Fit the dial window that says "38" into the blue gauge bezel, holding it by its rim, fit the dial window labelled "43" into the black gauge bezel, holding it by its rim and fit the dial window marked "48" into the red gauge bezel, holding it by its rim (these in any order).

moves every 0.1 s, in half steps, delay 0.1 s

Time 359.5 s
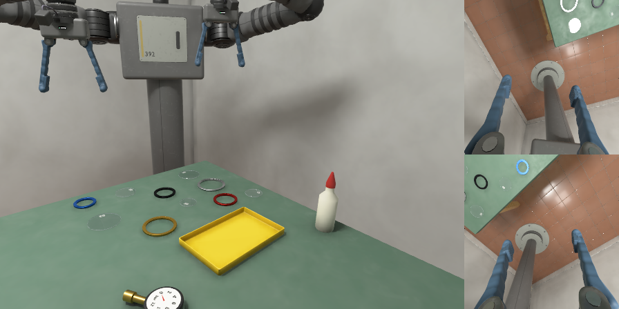C520 R400530445500600500403500478124e323474477 L491515493500600500403500477124e565464531

hold
R512504492499498498500
R531508482496496498460
R558516465493492497460
R582520450491490497460
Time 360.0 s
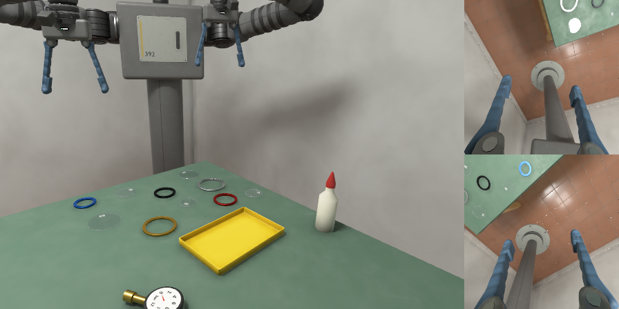C520 R404532442501600498403500476098e327475474 L491515493500600500403500477124e565464530

R601528439490488495460
R611534433487488494460
R615538431487488494460
R616542430487486494467
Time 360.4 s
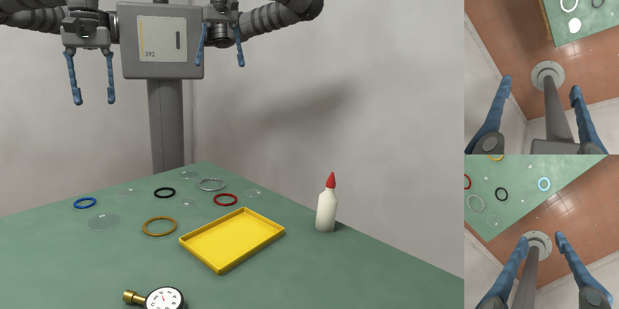C520 R422537431503600493405501469040e342479467 L491515493500600500403500477124e564464530

R616544430487486494500
R616548430487486494500
R615550431486488493500
R613554432486488493500
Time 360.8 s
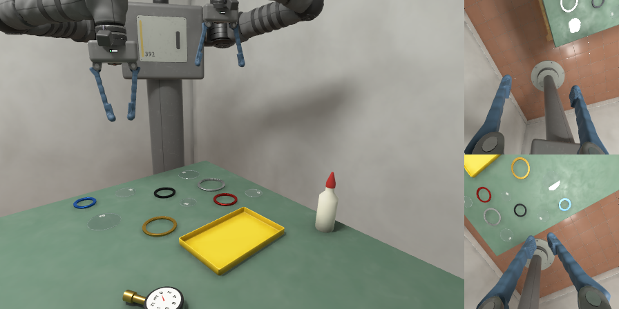C520 R441545419507599487408501461025e361486462 L491515493500600500403500477124e564464530

R611558433486488493500
R610562434486488493500
R606568436484488494500
R605574437484488494500
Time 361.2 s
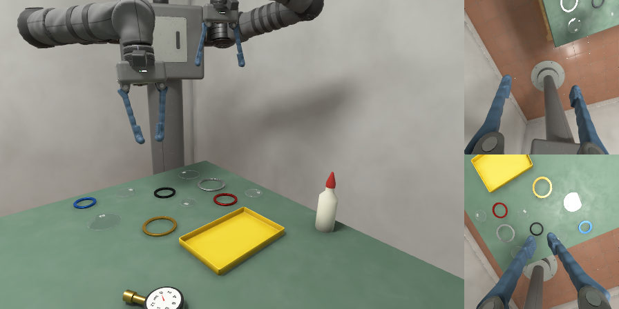C520 R460555408511598482411502455025e380494462 L491515493500600500403500477124e564464530

R600580441485486495500
R594586442486486493500
R580586451486488493500
R561582461484488494500
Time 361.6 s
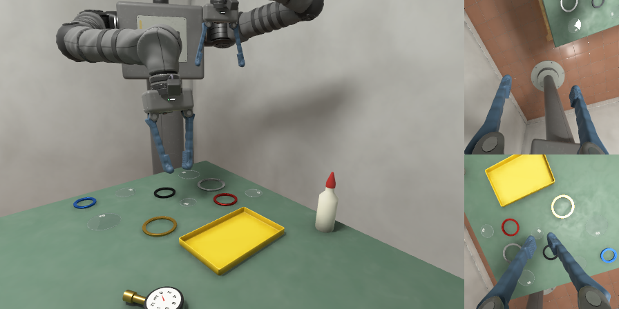C520 R476569399516596477415502448025e401502467 L491515493500600500403500477124e564464530

R542564473485490495500
R524546482488492496500
R512528490
R505514492
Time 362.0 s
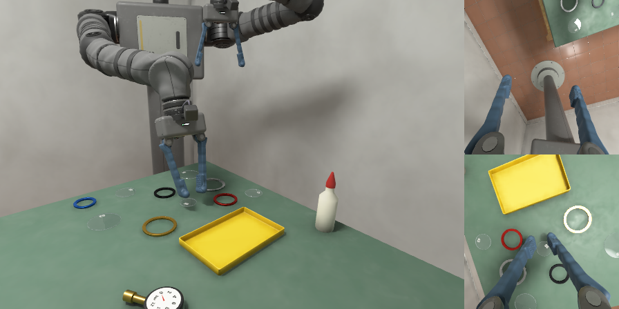C520 R481578396519594472417500444025e408506471 L491515493500600500403500477124e565464531

hold
hold
hold
R500502500
R498516501501500502500
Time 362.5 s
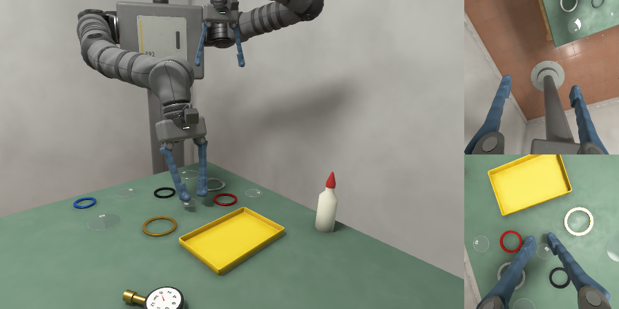C520 R481579395520594471417500444025e408507471 L491515493500600500403500477124e565464531

R498530504504500502500
R498534504
R498528504
R494516506501500502500
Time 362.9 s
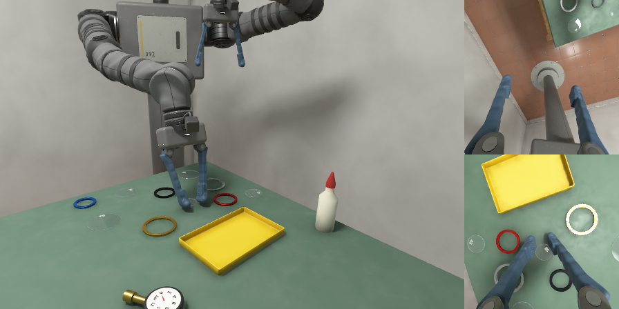C520 R481583396519594473417500444025e411508473 L491515493500600500403500477124e565464531

R491508513504500502500
R485508524509500506500
R477510531513500509500
R477510531513500509500
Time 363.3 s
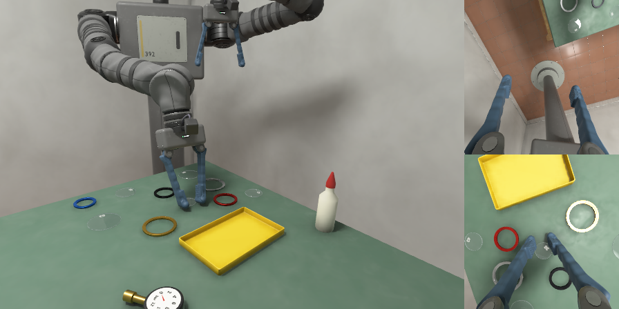C520 R479584398517596475417500444025e409509472 L491515493500600500403500477124e565464531

R481508526510500508513
R488500518
R494492509504500502500
R492486510507500503500
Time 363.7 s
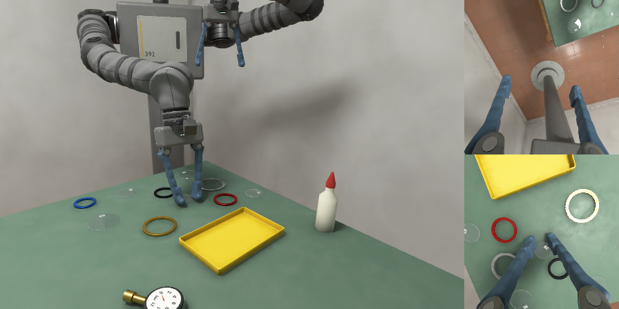C520 R477583401514597479417500444033e407509471 L491515493500600500403500477124e565464531

R489480516509500506500
R486484519510500508500
R489492516509500506500
R492500510
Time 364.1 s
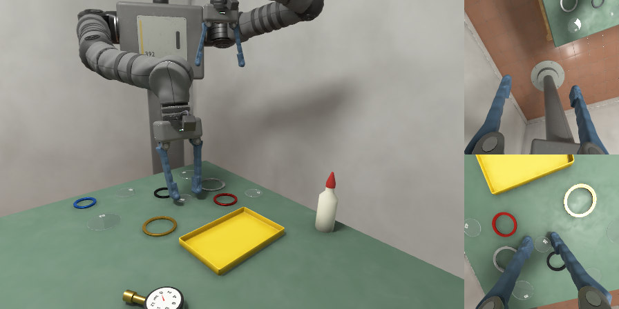C520 R475581404511598484417500444038e407507471 L491515493500600500403500477124e565464531

R497502507504500502500
hold
R500500500
hold
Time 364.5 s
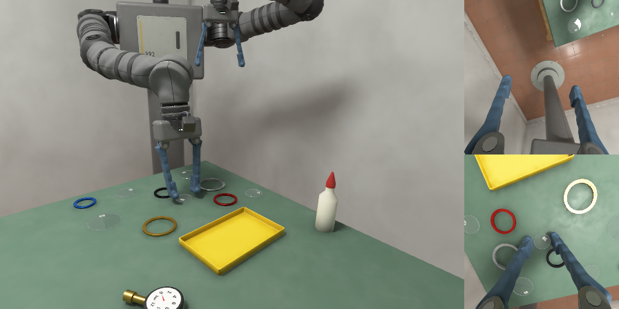C520 R475581405510598486417500444038e408507471 L491515493500600500403500477124e565464531

hold
hold
R502506499500498500500
R503512498500496500500
R503514498500494500500
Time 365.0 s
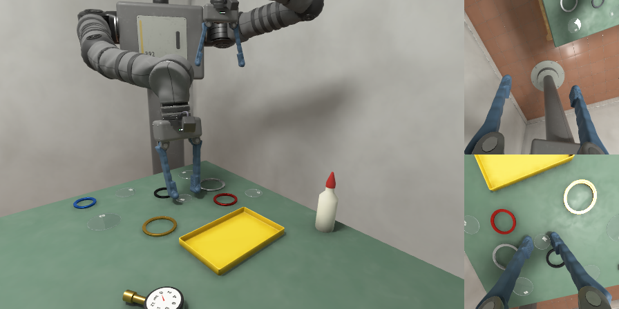C520 R475582405510598486418500443038e409507471 L491515493500600500403500477124e565464531

R502512499
R499512498
R499512498
R500510500
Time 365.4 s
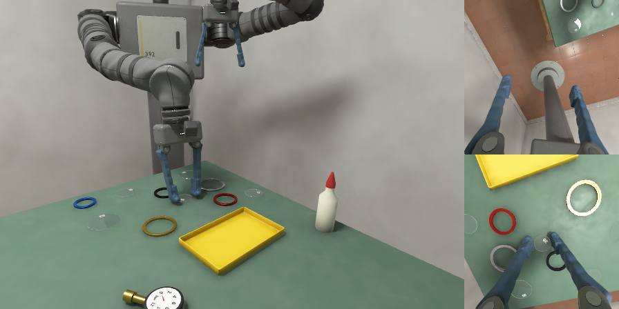C520 R475584404510599486419500441038e410508472 L491515493500600500403500477124e565464531

hold
hold
R500508500500500500493
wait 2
R500508500500500500504
hold
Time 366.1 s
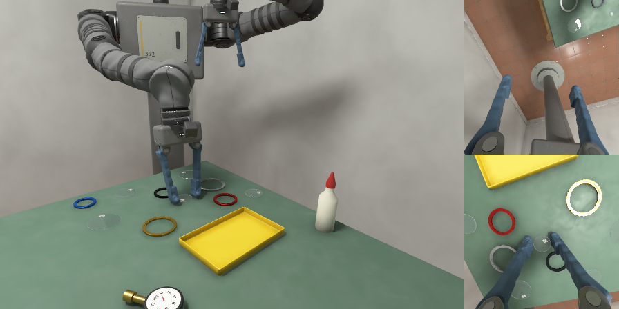C520 R475584404510599486419500441032e411508472 L491515493500600500403500477124e565464531

hold
R500508500500500500496
hold
hold
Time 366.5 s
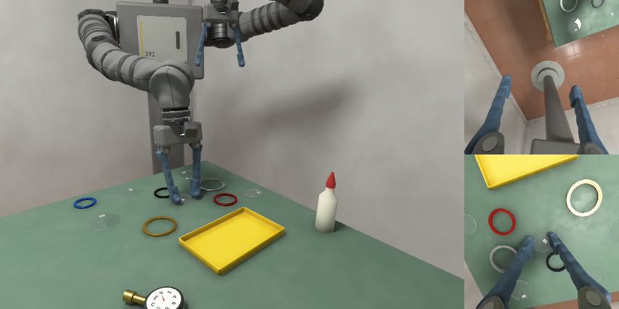C520 R475584404510599486419500441031e411508472 L491515493500600500403500477124e565464531

hold
hold
hold
R500502500500500500496
R500494500500500500508
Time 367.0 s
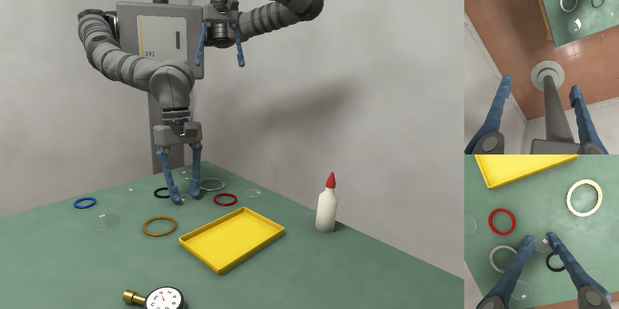C520 R475584404510599486419500441030e411508472 L491515493500600500403500477124e565464531

R500484500
R498474501
R500476500500500500490
R497486499500500500509
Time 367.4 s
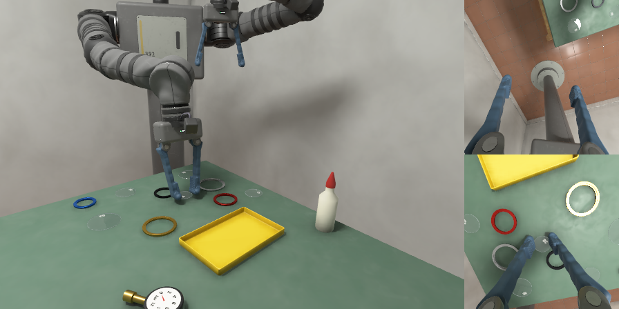C520 R475581404510599486419500441030e409507471 L491515493500600500403500477124e565464531

R500496500
hold
hold
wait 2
R482492497501500502500
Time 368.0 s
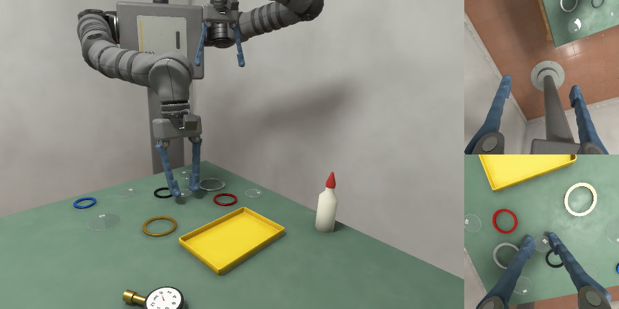C520 R475580404510598486419500441030e409507471 L491515493500600500403500477124e565464531

R461484494e454492480
R429478489504500502500
R403482486507500503500
R387486483508500502500
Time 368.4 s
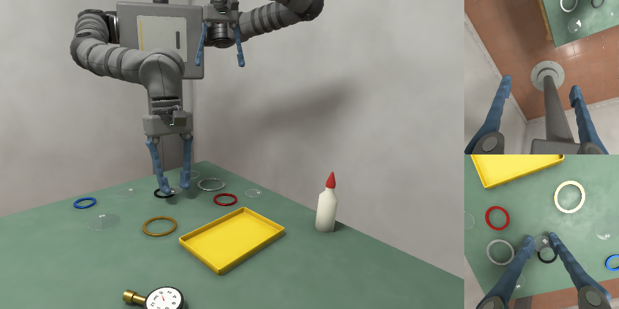C520 R466577403509599487419499441031e398506467 L491515493500600500403500477124e565465531

R377492482508500505500
R374498481508500505500
R374502481506500506500
R374510481508500505500
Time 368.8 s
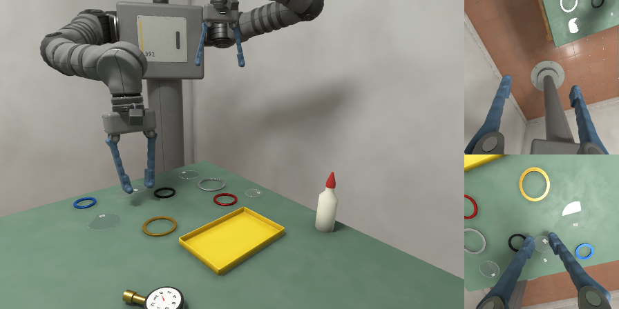C520 R445576400507599491419500441031e381507464 L491515493500600500403500477124e565465531

R377514482e420502497
R395518484507500503500
R413520487505500504500
R442520492505500504500
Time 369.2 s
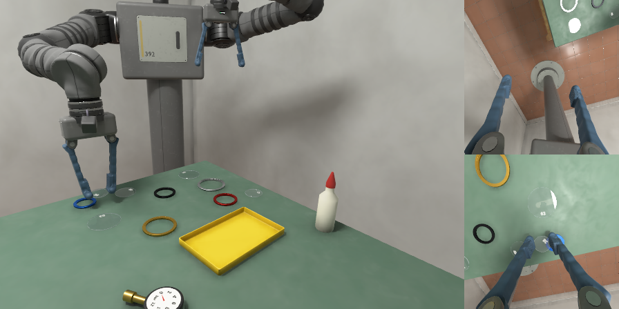C520 R426579397505600494419501441031e369508464 L491515493500600500403500477124e565465531

R463518495
R482512497
R490506499
hold
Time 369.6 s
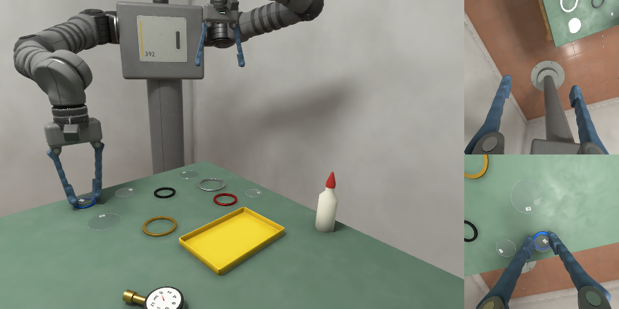C520 R421581396504600495419500441031e367509464 L491515493500600500403500477124e565464531

hold
hold
R502504496
R504508495
hold
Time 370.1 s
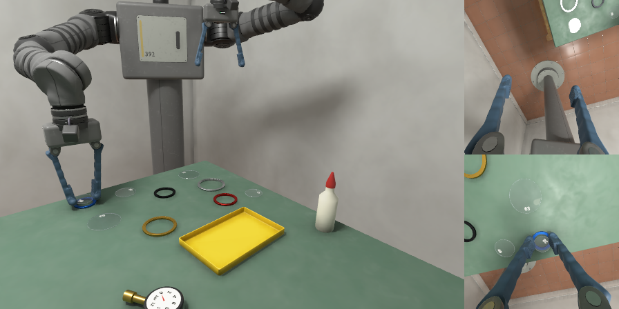C520 R421582396504600496419500441031e368509464 L491515493500600500403500477124e565464531

R503504498
R502500496
R504500495
R504500495
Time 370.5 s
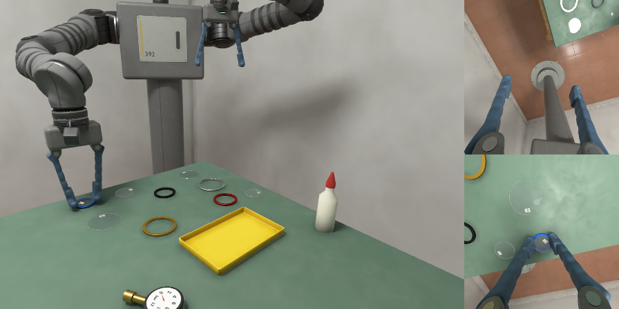C520 R422583395504600496419500441031e369509464 L491515493500600500403500477124e565464531

R504500495
hold
hold
hold
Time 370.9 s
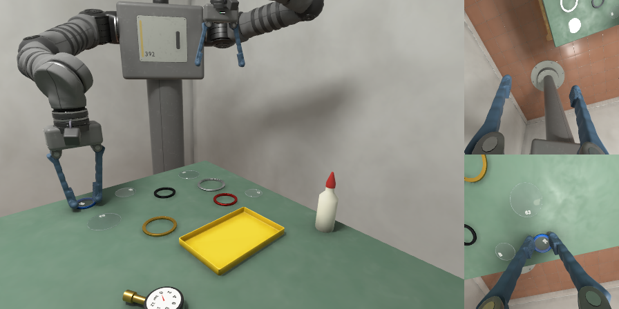C520 R422583395504600495419500441031e370509464 L491515493500600500403500477124e565464531

hold
hold
R500500500500500500512
hold
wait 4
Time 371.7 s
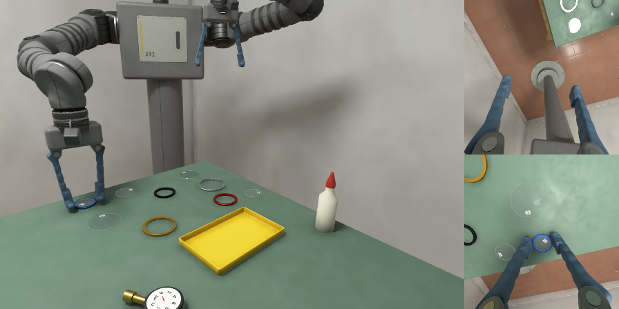C520 R422583395504600495419500441043e370509464 L491515493500600500403500477124e565464531

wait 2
R499478503 L508506478
R496454505497502499540 L514514455497498499460
R487424513496502498540 L523526425496496498460
R477406527495502496540 L529536405494496499460
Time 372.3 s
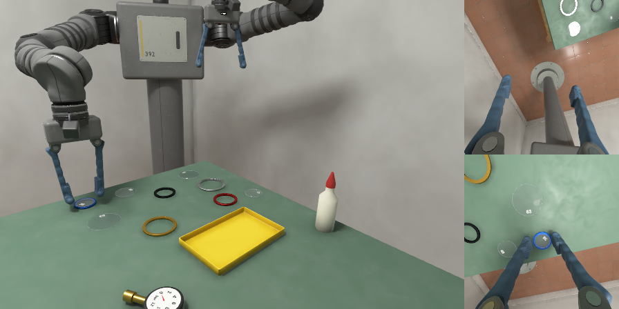C520 R422576396504600494419500442043e366507464 L493517487500600499403500477120e564465529

R463396543495502496540 L534544387493494497460
R454398558495504496540 L537552381493496497460
R443406570496504498518 L538558378493496497460
R435416580498504497500 L539562380492496498461
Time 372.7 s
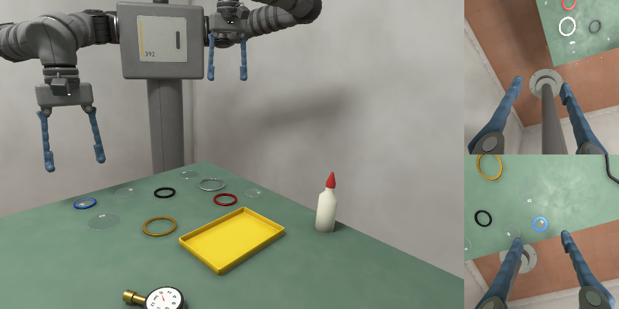C520 R415559404506599489418499443086e348500466 L499525467501600497403500474060e561468524

R431426585498502497500 L537566381492494498500
R428436587498502497500 L537568384491494497500
R435448580498502497500 L535572385
R445460566500502496500 L536578389491496497500e465550456
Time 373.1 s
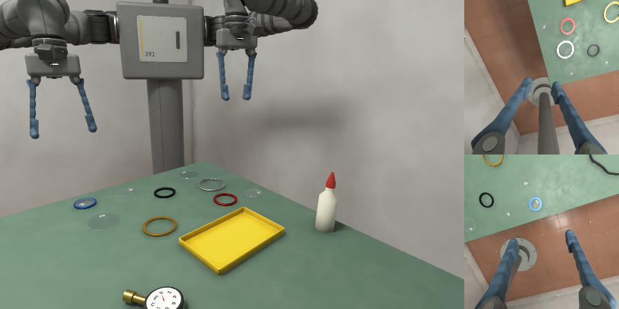C520 R403548418508599486417499445100e329494473 L505536448502600494404500471043e556474517

R462474548501502497500 L534584390492496498500
R475484531501502497500 L534588395492494498500
R488492518 L532594398492496498500
L529598405491496497500
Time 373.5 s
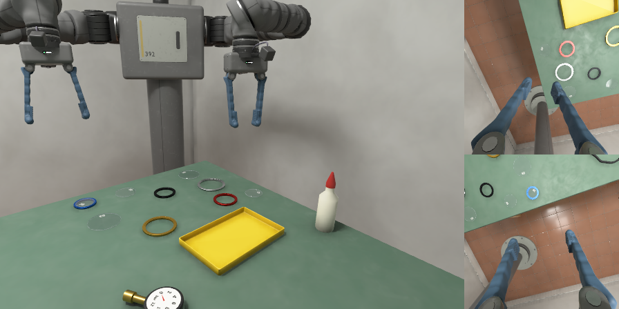C520 R398544424510598485416500445100e321492477 L511551430503600491405500468043e549483509

L526606414491496497500
L524608423491494497500
L519602440
L514588455492496498500
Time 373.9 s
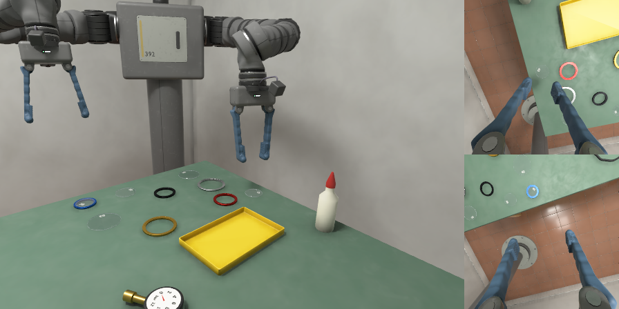C520 R398544425510598486416500446100e321492477 L515568417505599487406500465043e540493503

L508564471492496498500
L504544483
hold
hold
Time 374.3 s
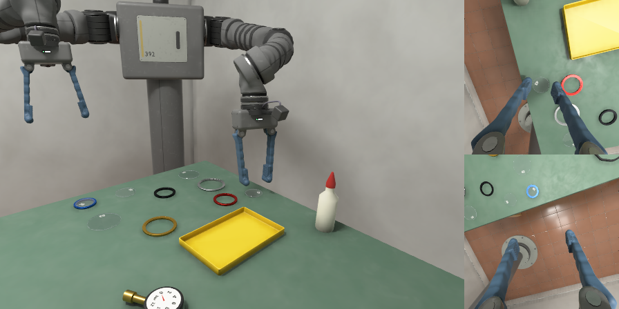C520 R398544425510599486416500446100e321492477 L516577413506599485407500464043e536498502

L499502498
hold
hold
L500514500
L500528500
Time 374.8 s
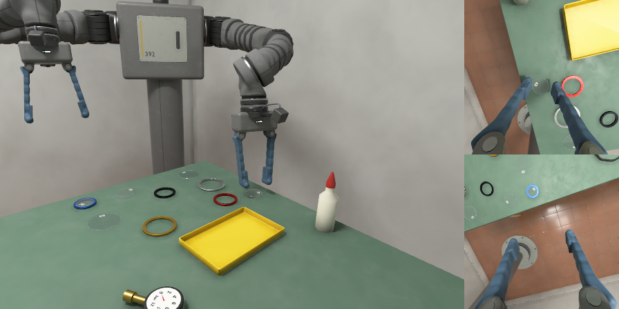C520 R398544425510599486416500446100e321492477 L516578413506599484407500464043e536499502

L500534500500502500500
L500530500
L500524500
L500518500
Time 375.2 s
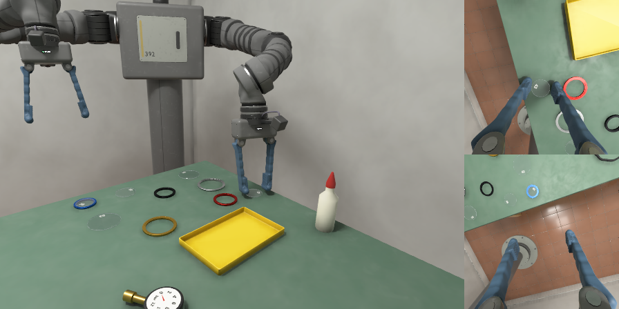C520 R398544425510599486416500446100e321492477 L516583413506599484406500465043e535502502

L500512500
hold
hold
L500510500500500500493
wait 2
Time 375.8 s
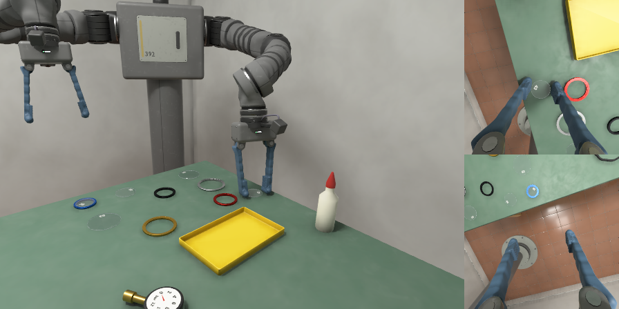C520 R398544425510598486416500446100e321492477 L516584413506599484406500465043e535502502

hold
hold
hold
L501508502500500500496
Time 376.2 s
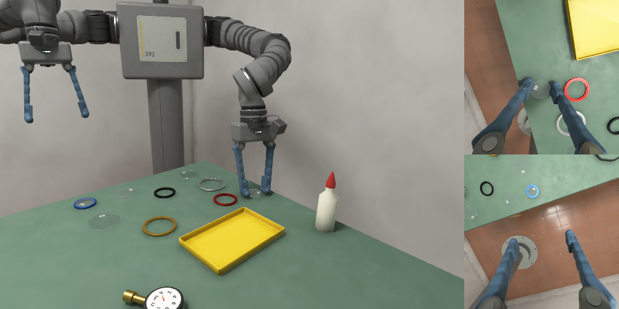C520 R398544425510598486416500446100e321492477 L516584413506599484406500465037e535502502

hold
hold
R500500500
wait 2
L501502502
L501496502
L501484502500500500496
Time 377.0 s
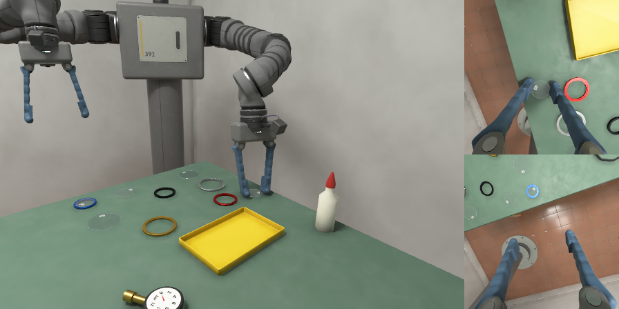C520 R398544425510599486416500446100e321492477 L516584413506599484406500465035e535502502

L500474500500500500508
L500476500
hold
hold
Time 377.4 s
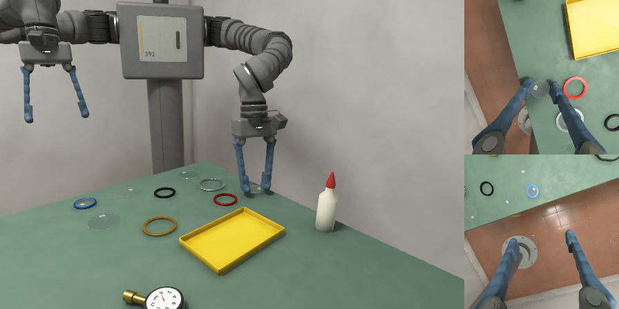C520 R398544425510599486416500446100e321492477 L516580413506598484406500465035e536500502

hold
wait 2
L482492497497502499500
L459482495497506499500e492500495
L427478494496508498500
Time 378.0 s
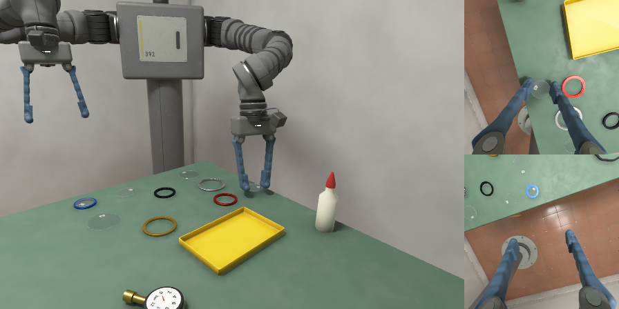C520 R398544425510599486416500446100e321492477 L514579413506598483406500466036e536499502

L403480493496510498500
L386488493494510499500
L378492491494512499500
L373498491494512499500
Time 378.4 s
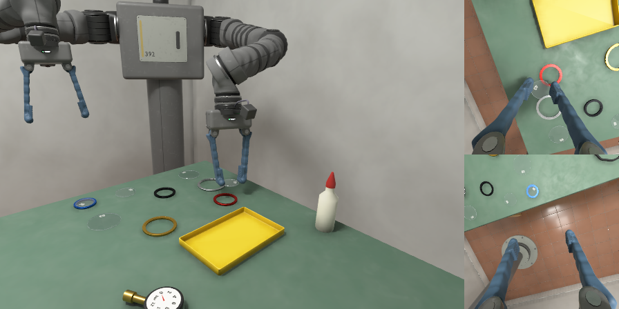C520 R398544425510599486416500446100e321492477 L496577411506598480404500471036e529499498

L371500492494512499500
L371506492493510500500
L377512494493510500500
L393518493494510499500
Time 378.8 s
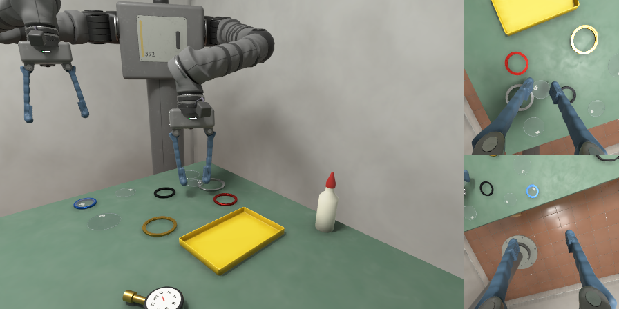C520 R398544425510599486416500446100e321492477 L475577410505597476403500478036e518499494

L413520494494510499500e442520487
L440518496494508499500e461520494
L461516499496506500500
hold
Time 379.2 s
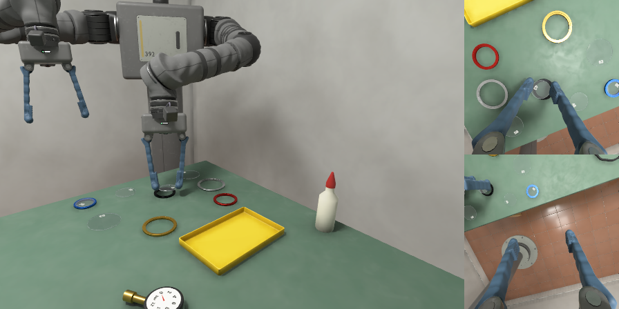C520 R398544425510599486416500446100e321492477 L463580409505596473402500482036e510502492

hold
L497502499500502500500
hold
hold
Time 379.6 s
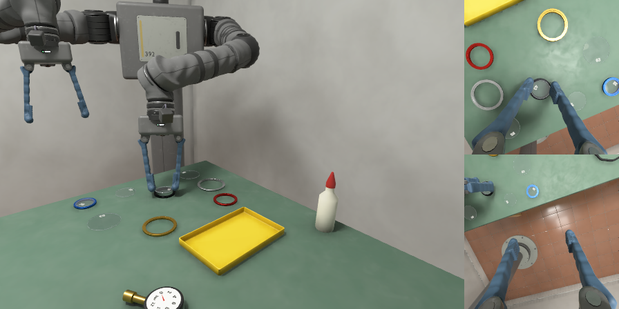C520 R398544425510599486416500446100e321492477 L462581409504596473401500484036e509503492

L500500500
L500502500
L503504501
L503506501
hold
L499504503
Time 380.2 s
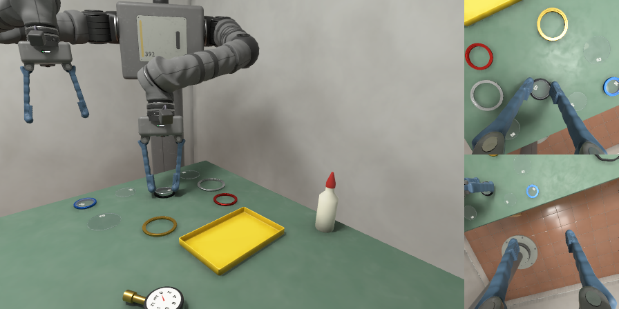C520 R398544425510599486416500446100e321492477 L462582409504596473401500484036e509503492

hold
L499500506
L499500506
hold
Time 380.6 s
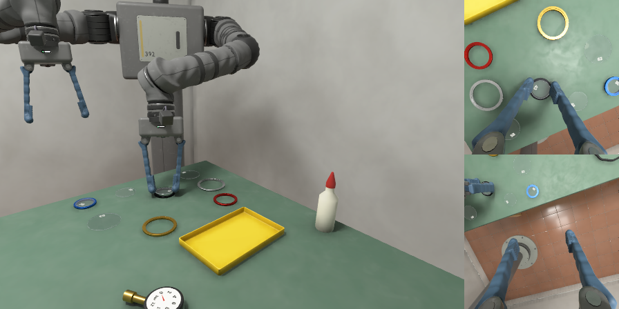C520 R398544425510599486416500446100e321492477 L462582410504596473401500484036e510503492

hold
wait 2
L500500500500500500512
hold
hold
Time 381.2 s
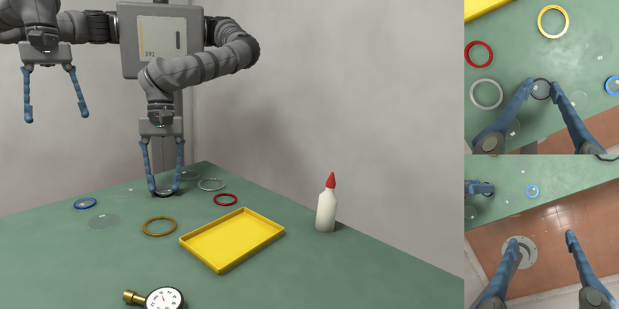C520 R398544425510599486416500446100e321492477 L462582410504596473401500484038e510503492

hold
hold
hold
L491486501503498501500
L481472500504496500500
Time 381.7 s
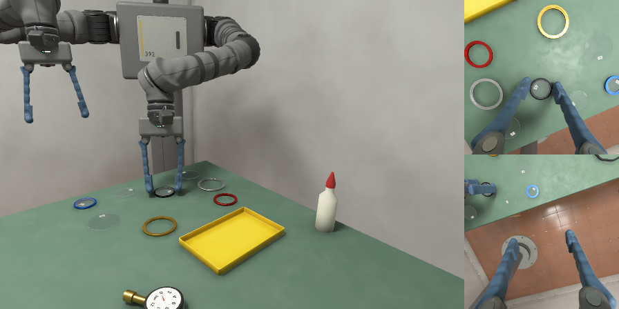C520 R398544425510599486416500446100e321492477 L461582410504596473401500483048e510503492

L457464499506494501500
L435466499508494502500
L418478498508494502500
L409490499508494502500
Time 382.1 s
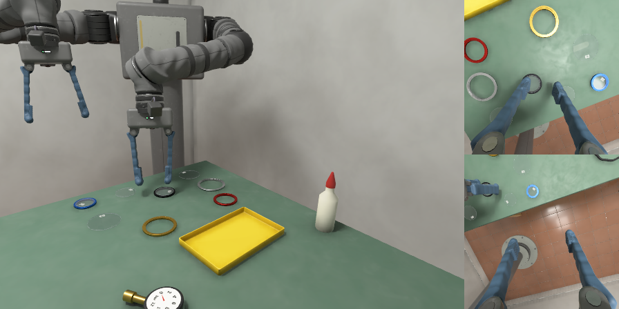C520 R398544425510599486416500446100e321492477 L452576410504597477402500480048e500499490

L417506501508494502500
L433514500508494502500
L455520500506494501500
L474518500503496501500
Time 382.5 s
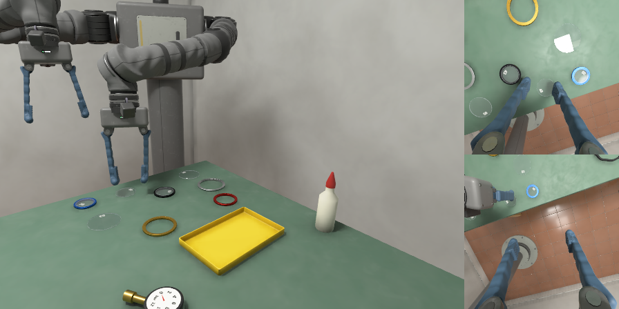C520 R398544425510599486416500446100e321492477 L440578410504598482403500477048e484500490

L488512500
L496504500500498500500
hold
L500500500
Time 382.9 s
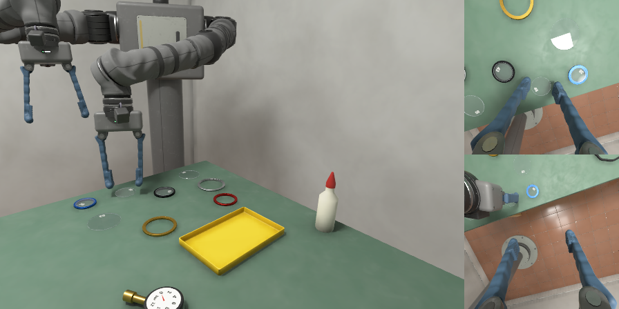C520 R398544425510599486416500446100e321492477 L439579410504598483403500475048e481501490

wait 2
L499510498
L499520498
L499526498
L498522501
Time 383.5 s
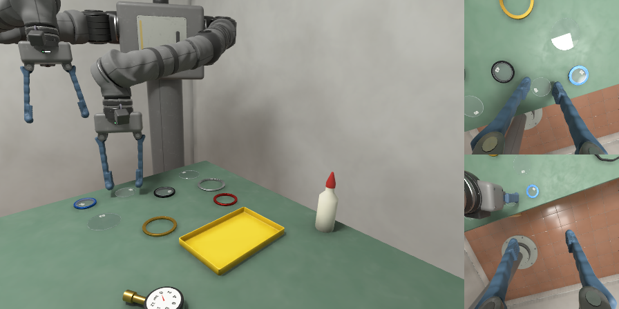C520 R398544425510599486416500446100e321492477 L438581410504598483403500475048e480502491

L500518500
L500516500
hold
hold
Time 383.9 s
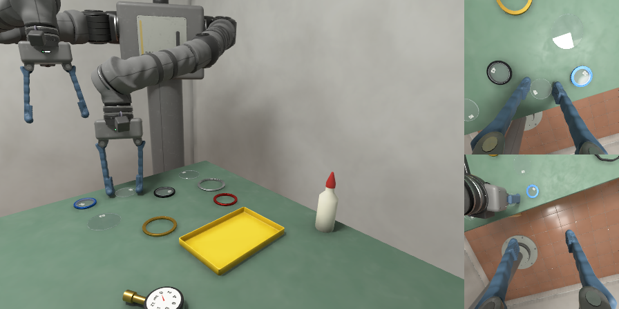C520 R398544425510599486416500446100e321492477 L438584410504598483403500475048e479504491

hold
L500508500500500500493
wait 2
L500508500500500500504
hold
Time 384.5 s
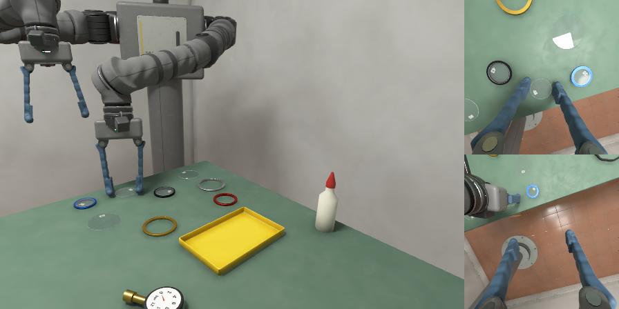C520 R398544425510598486416500446100e321492477 L438584410504598483403500475042e478504491

hold
L502508499500500500496
hold
hold
hold
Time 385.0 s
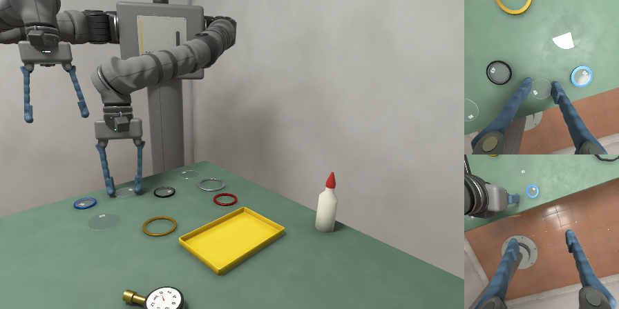C520 R398544425510598486416500446100e321492477 L438584410504598483403500475042e478504491

hold
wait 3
L500502500
L500494500
L500484500500500500496
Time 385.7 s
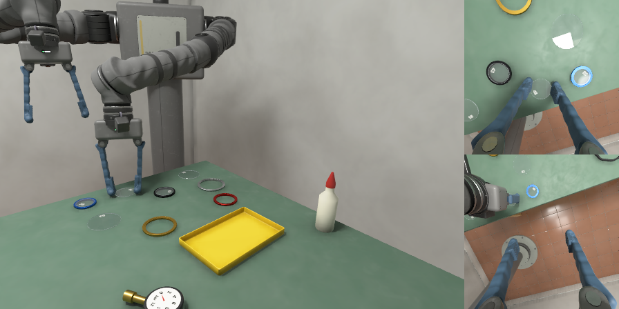C520 R398544425510599486416500446100e321492477 L438584410504598483403500475040e478504491

L500474500500500500508
L503478501
L501488502
hold
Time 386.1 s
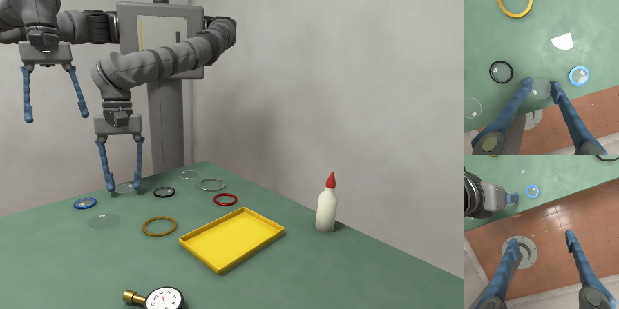C520 R398544425510599486416500446100e321492477 L438580410504598483403500475040e480502490

hold
hold
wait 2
L517492496500498500500
L537484495497496499500
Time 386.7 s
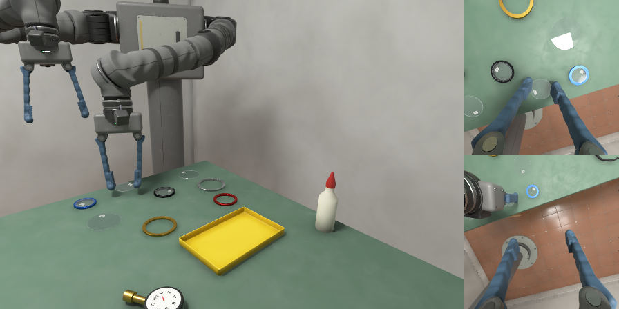C520 R398544425510599486416500446100e321492477 L439580410504598483403500475040e481501490

L568480492497494499500
L591482489497492499500e589494498
L607486488497490499500e591498501
L613490487497490499500
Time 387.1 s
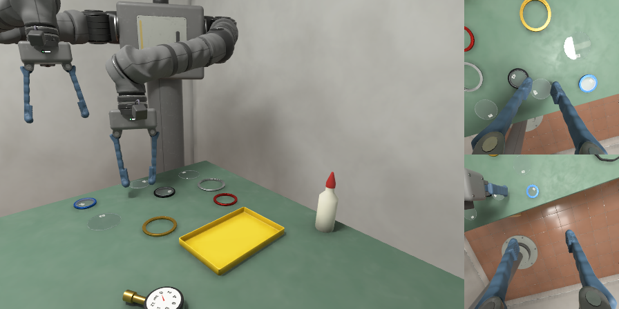C520 R398544425510598486416500446100e321492477 L452577408506598481404500471040e494500490

L617494486496490498500
L619498485496490498500
L620502487496490498500
L618504488496490498500
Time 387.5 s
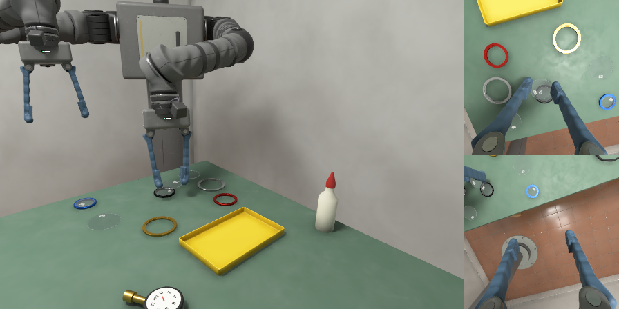C520 R398544425510598486416500446100e321492477 L472576406508598480406500465040e508499491

L617508486496492498500
L613512487496492498500
L599518488494492499500
L580520491494490499500
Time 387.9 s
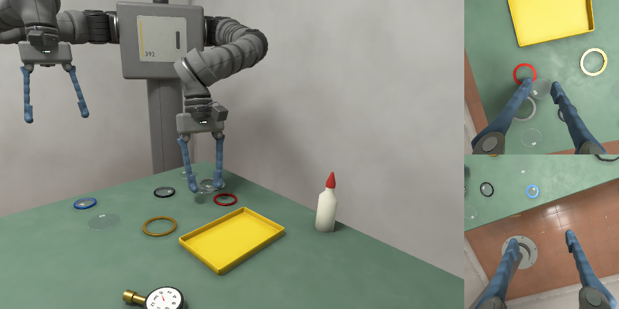C520 R398544425510598486416500446100e321492477 L491578404510597478408500461040e518500494

L556518495
L536514496496494498500
L518508498
hold
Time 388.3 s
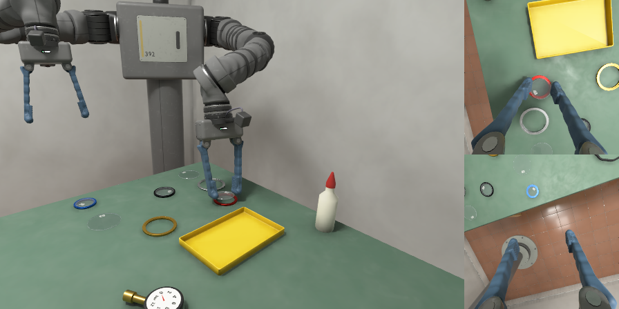C520 R398544425510598486416500446100e321492477 L499581403511596476410500457040e521501495

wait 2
L502504499
L502508499
L500508500
hold
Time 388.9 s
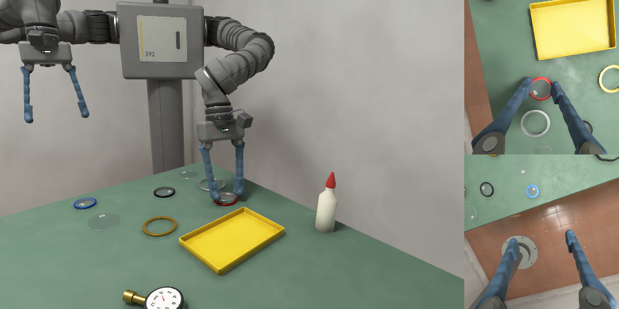C520 R398544425510599486416500446100e321492477 L499582403512596476410500457040e521502495

L498502501
L498500504
L498500504
L499500506
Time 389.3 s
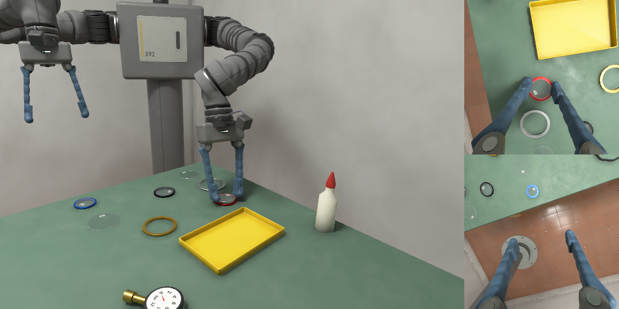C520 R398544425510599486416500446100e321492477 L499582403512596476410500457040e522502495

hold
L499500503
L500500500501500502500
hold
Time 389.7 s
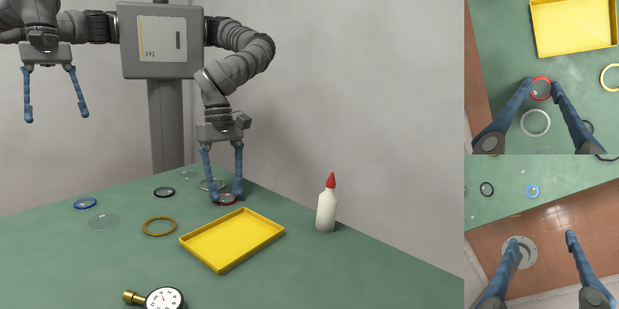C520 R398544425510599486416500446100e321492477 L499582404512596476410500457040e522502496

hold
hold
L498500501500500500512
hold
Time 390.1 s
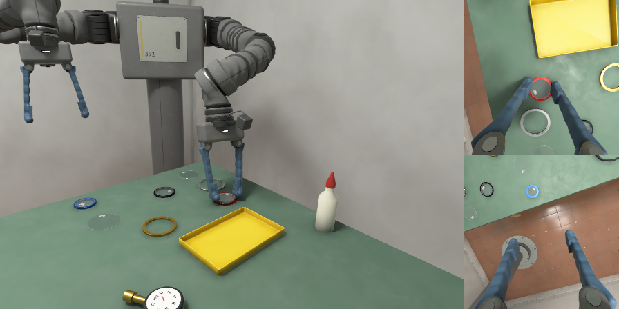C520 R398544425510599486416500446100e321492477 L499582404511596476410500457040e522502495

L500500500
hold
hold
hold
L499478503e506494501
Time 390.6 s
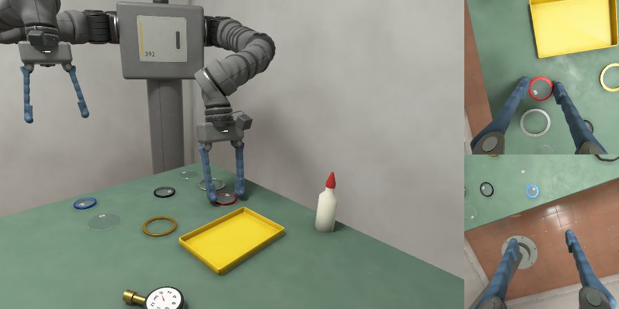C520 R398544425510599486416500446100e321492477 L499582404511596476410500457052e522502495

L499454503500500500540e514480503
L501420509500500500540e527458504
L499400517500500500540e536442508
L497388533500500500540e547432515
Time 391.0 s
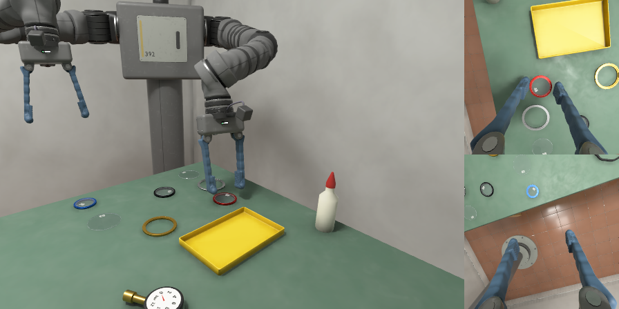C520 R398544425510599486416500446100e321492477 L499573405511596476410500457062e526497496

L498386544502500499527e552432519
L499400550
L498422549
L499448539
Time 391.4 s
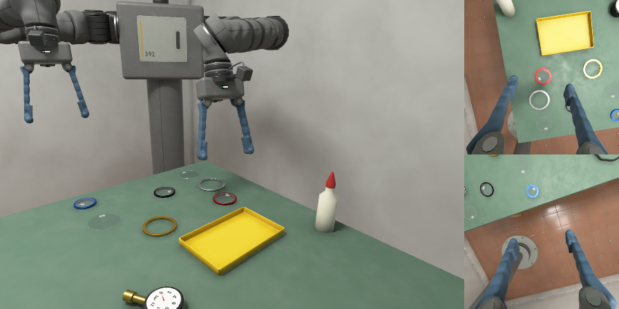C520 R398544425510598486416500446100e321492477 L498555412512596475410500457100e534486500

L500468529
L501484516
hold
L499498503
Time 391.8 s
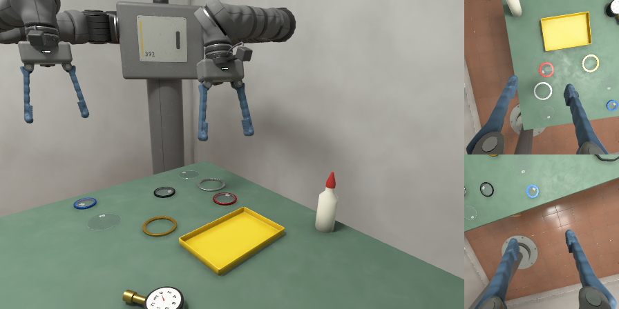C520 R398544425510599486416500446100e321492477 L498549416512596476410500457100e537483501

hold
hold
hold
hold
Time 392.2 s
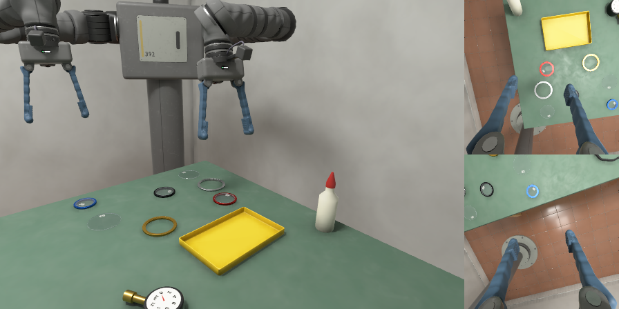C520 R398544425510599486416500446100e321492477 L498549416512596476410500457100e537483501

hold
hold
hold
hold
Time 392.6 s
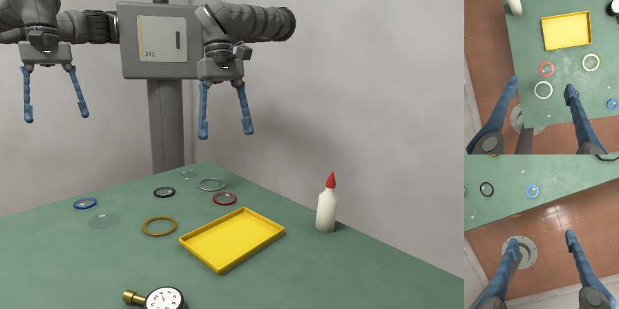C520 R398544425510599486416500446100e321492477 L498549416512596476410500457100e537483501

done
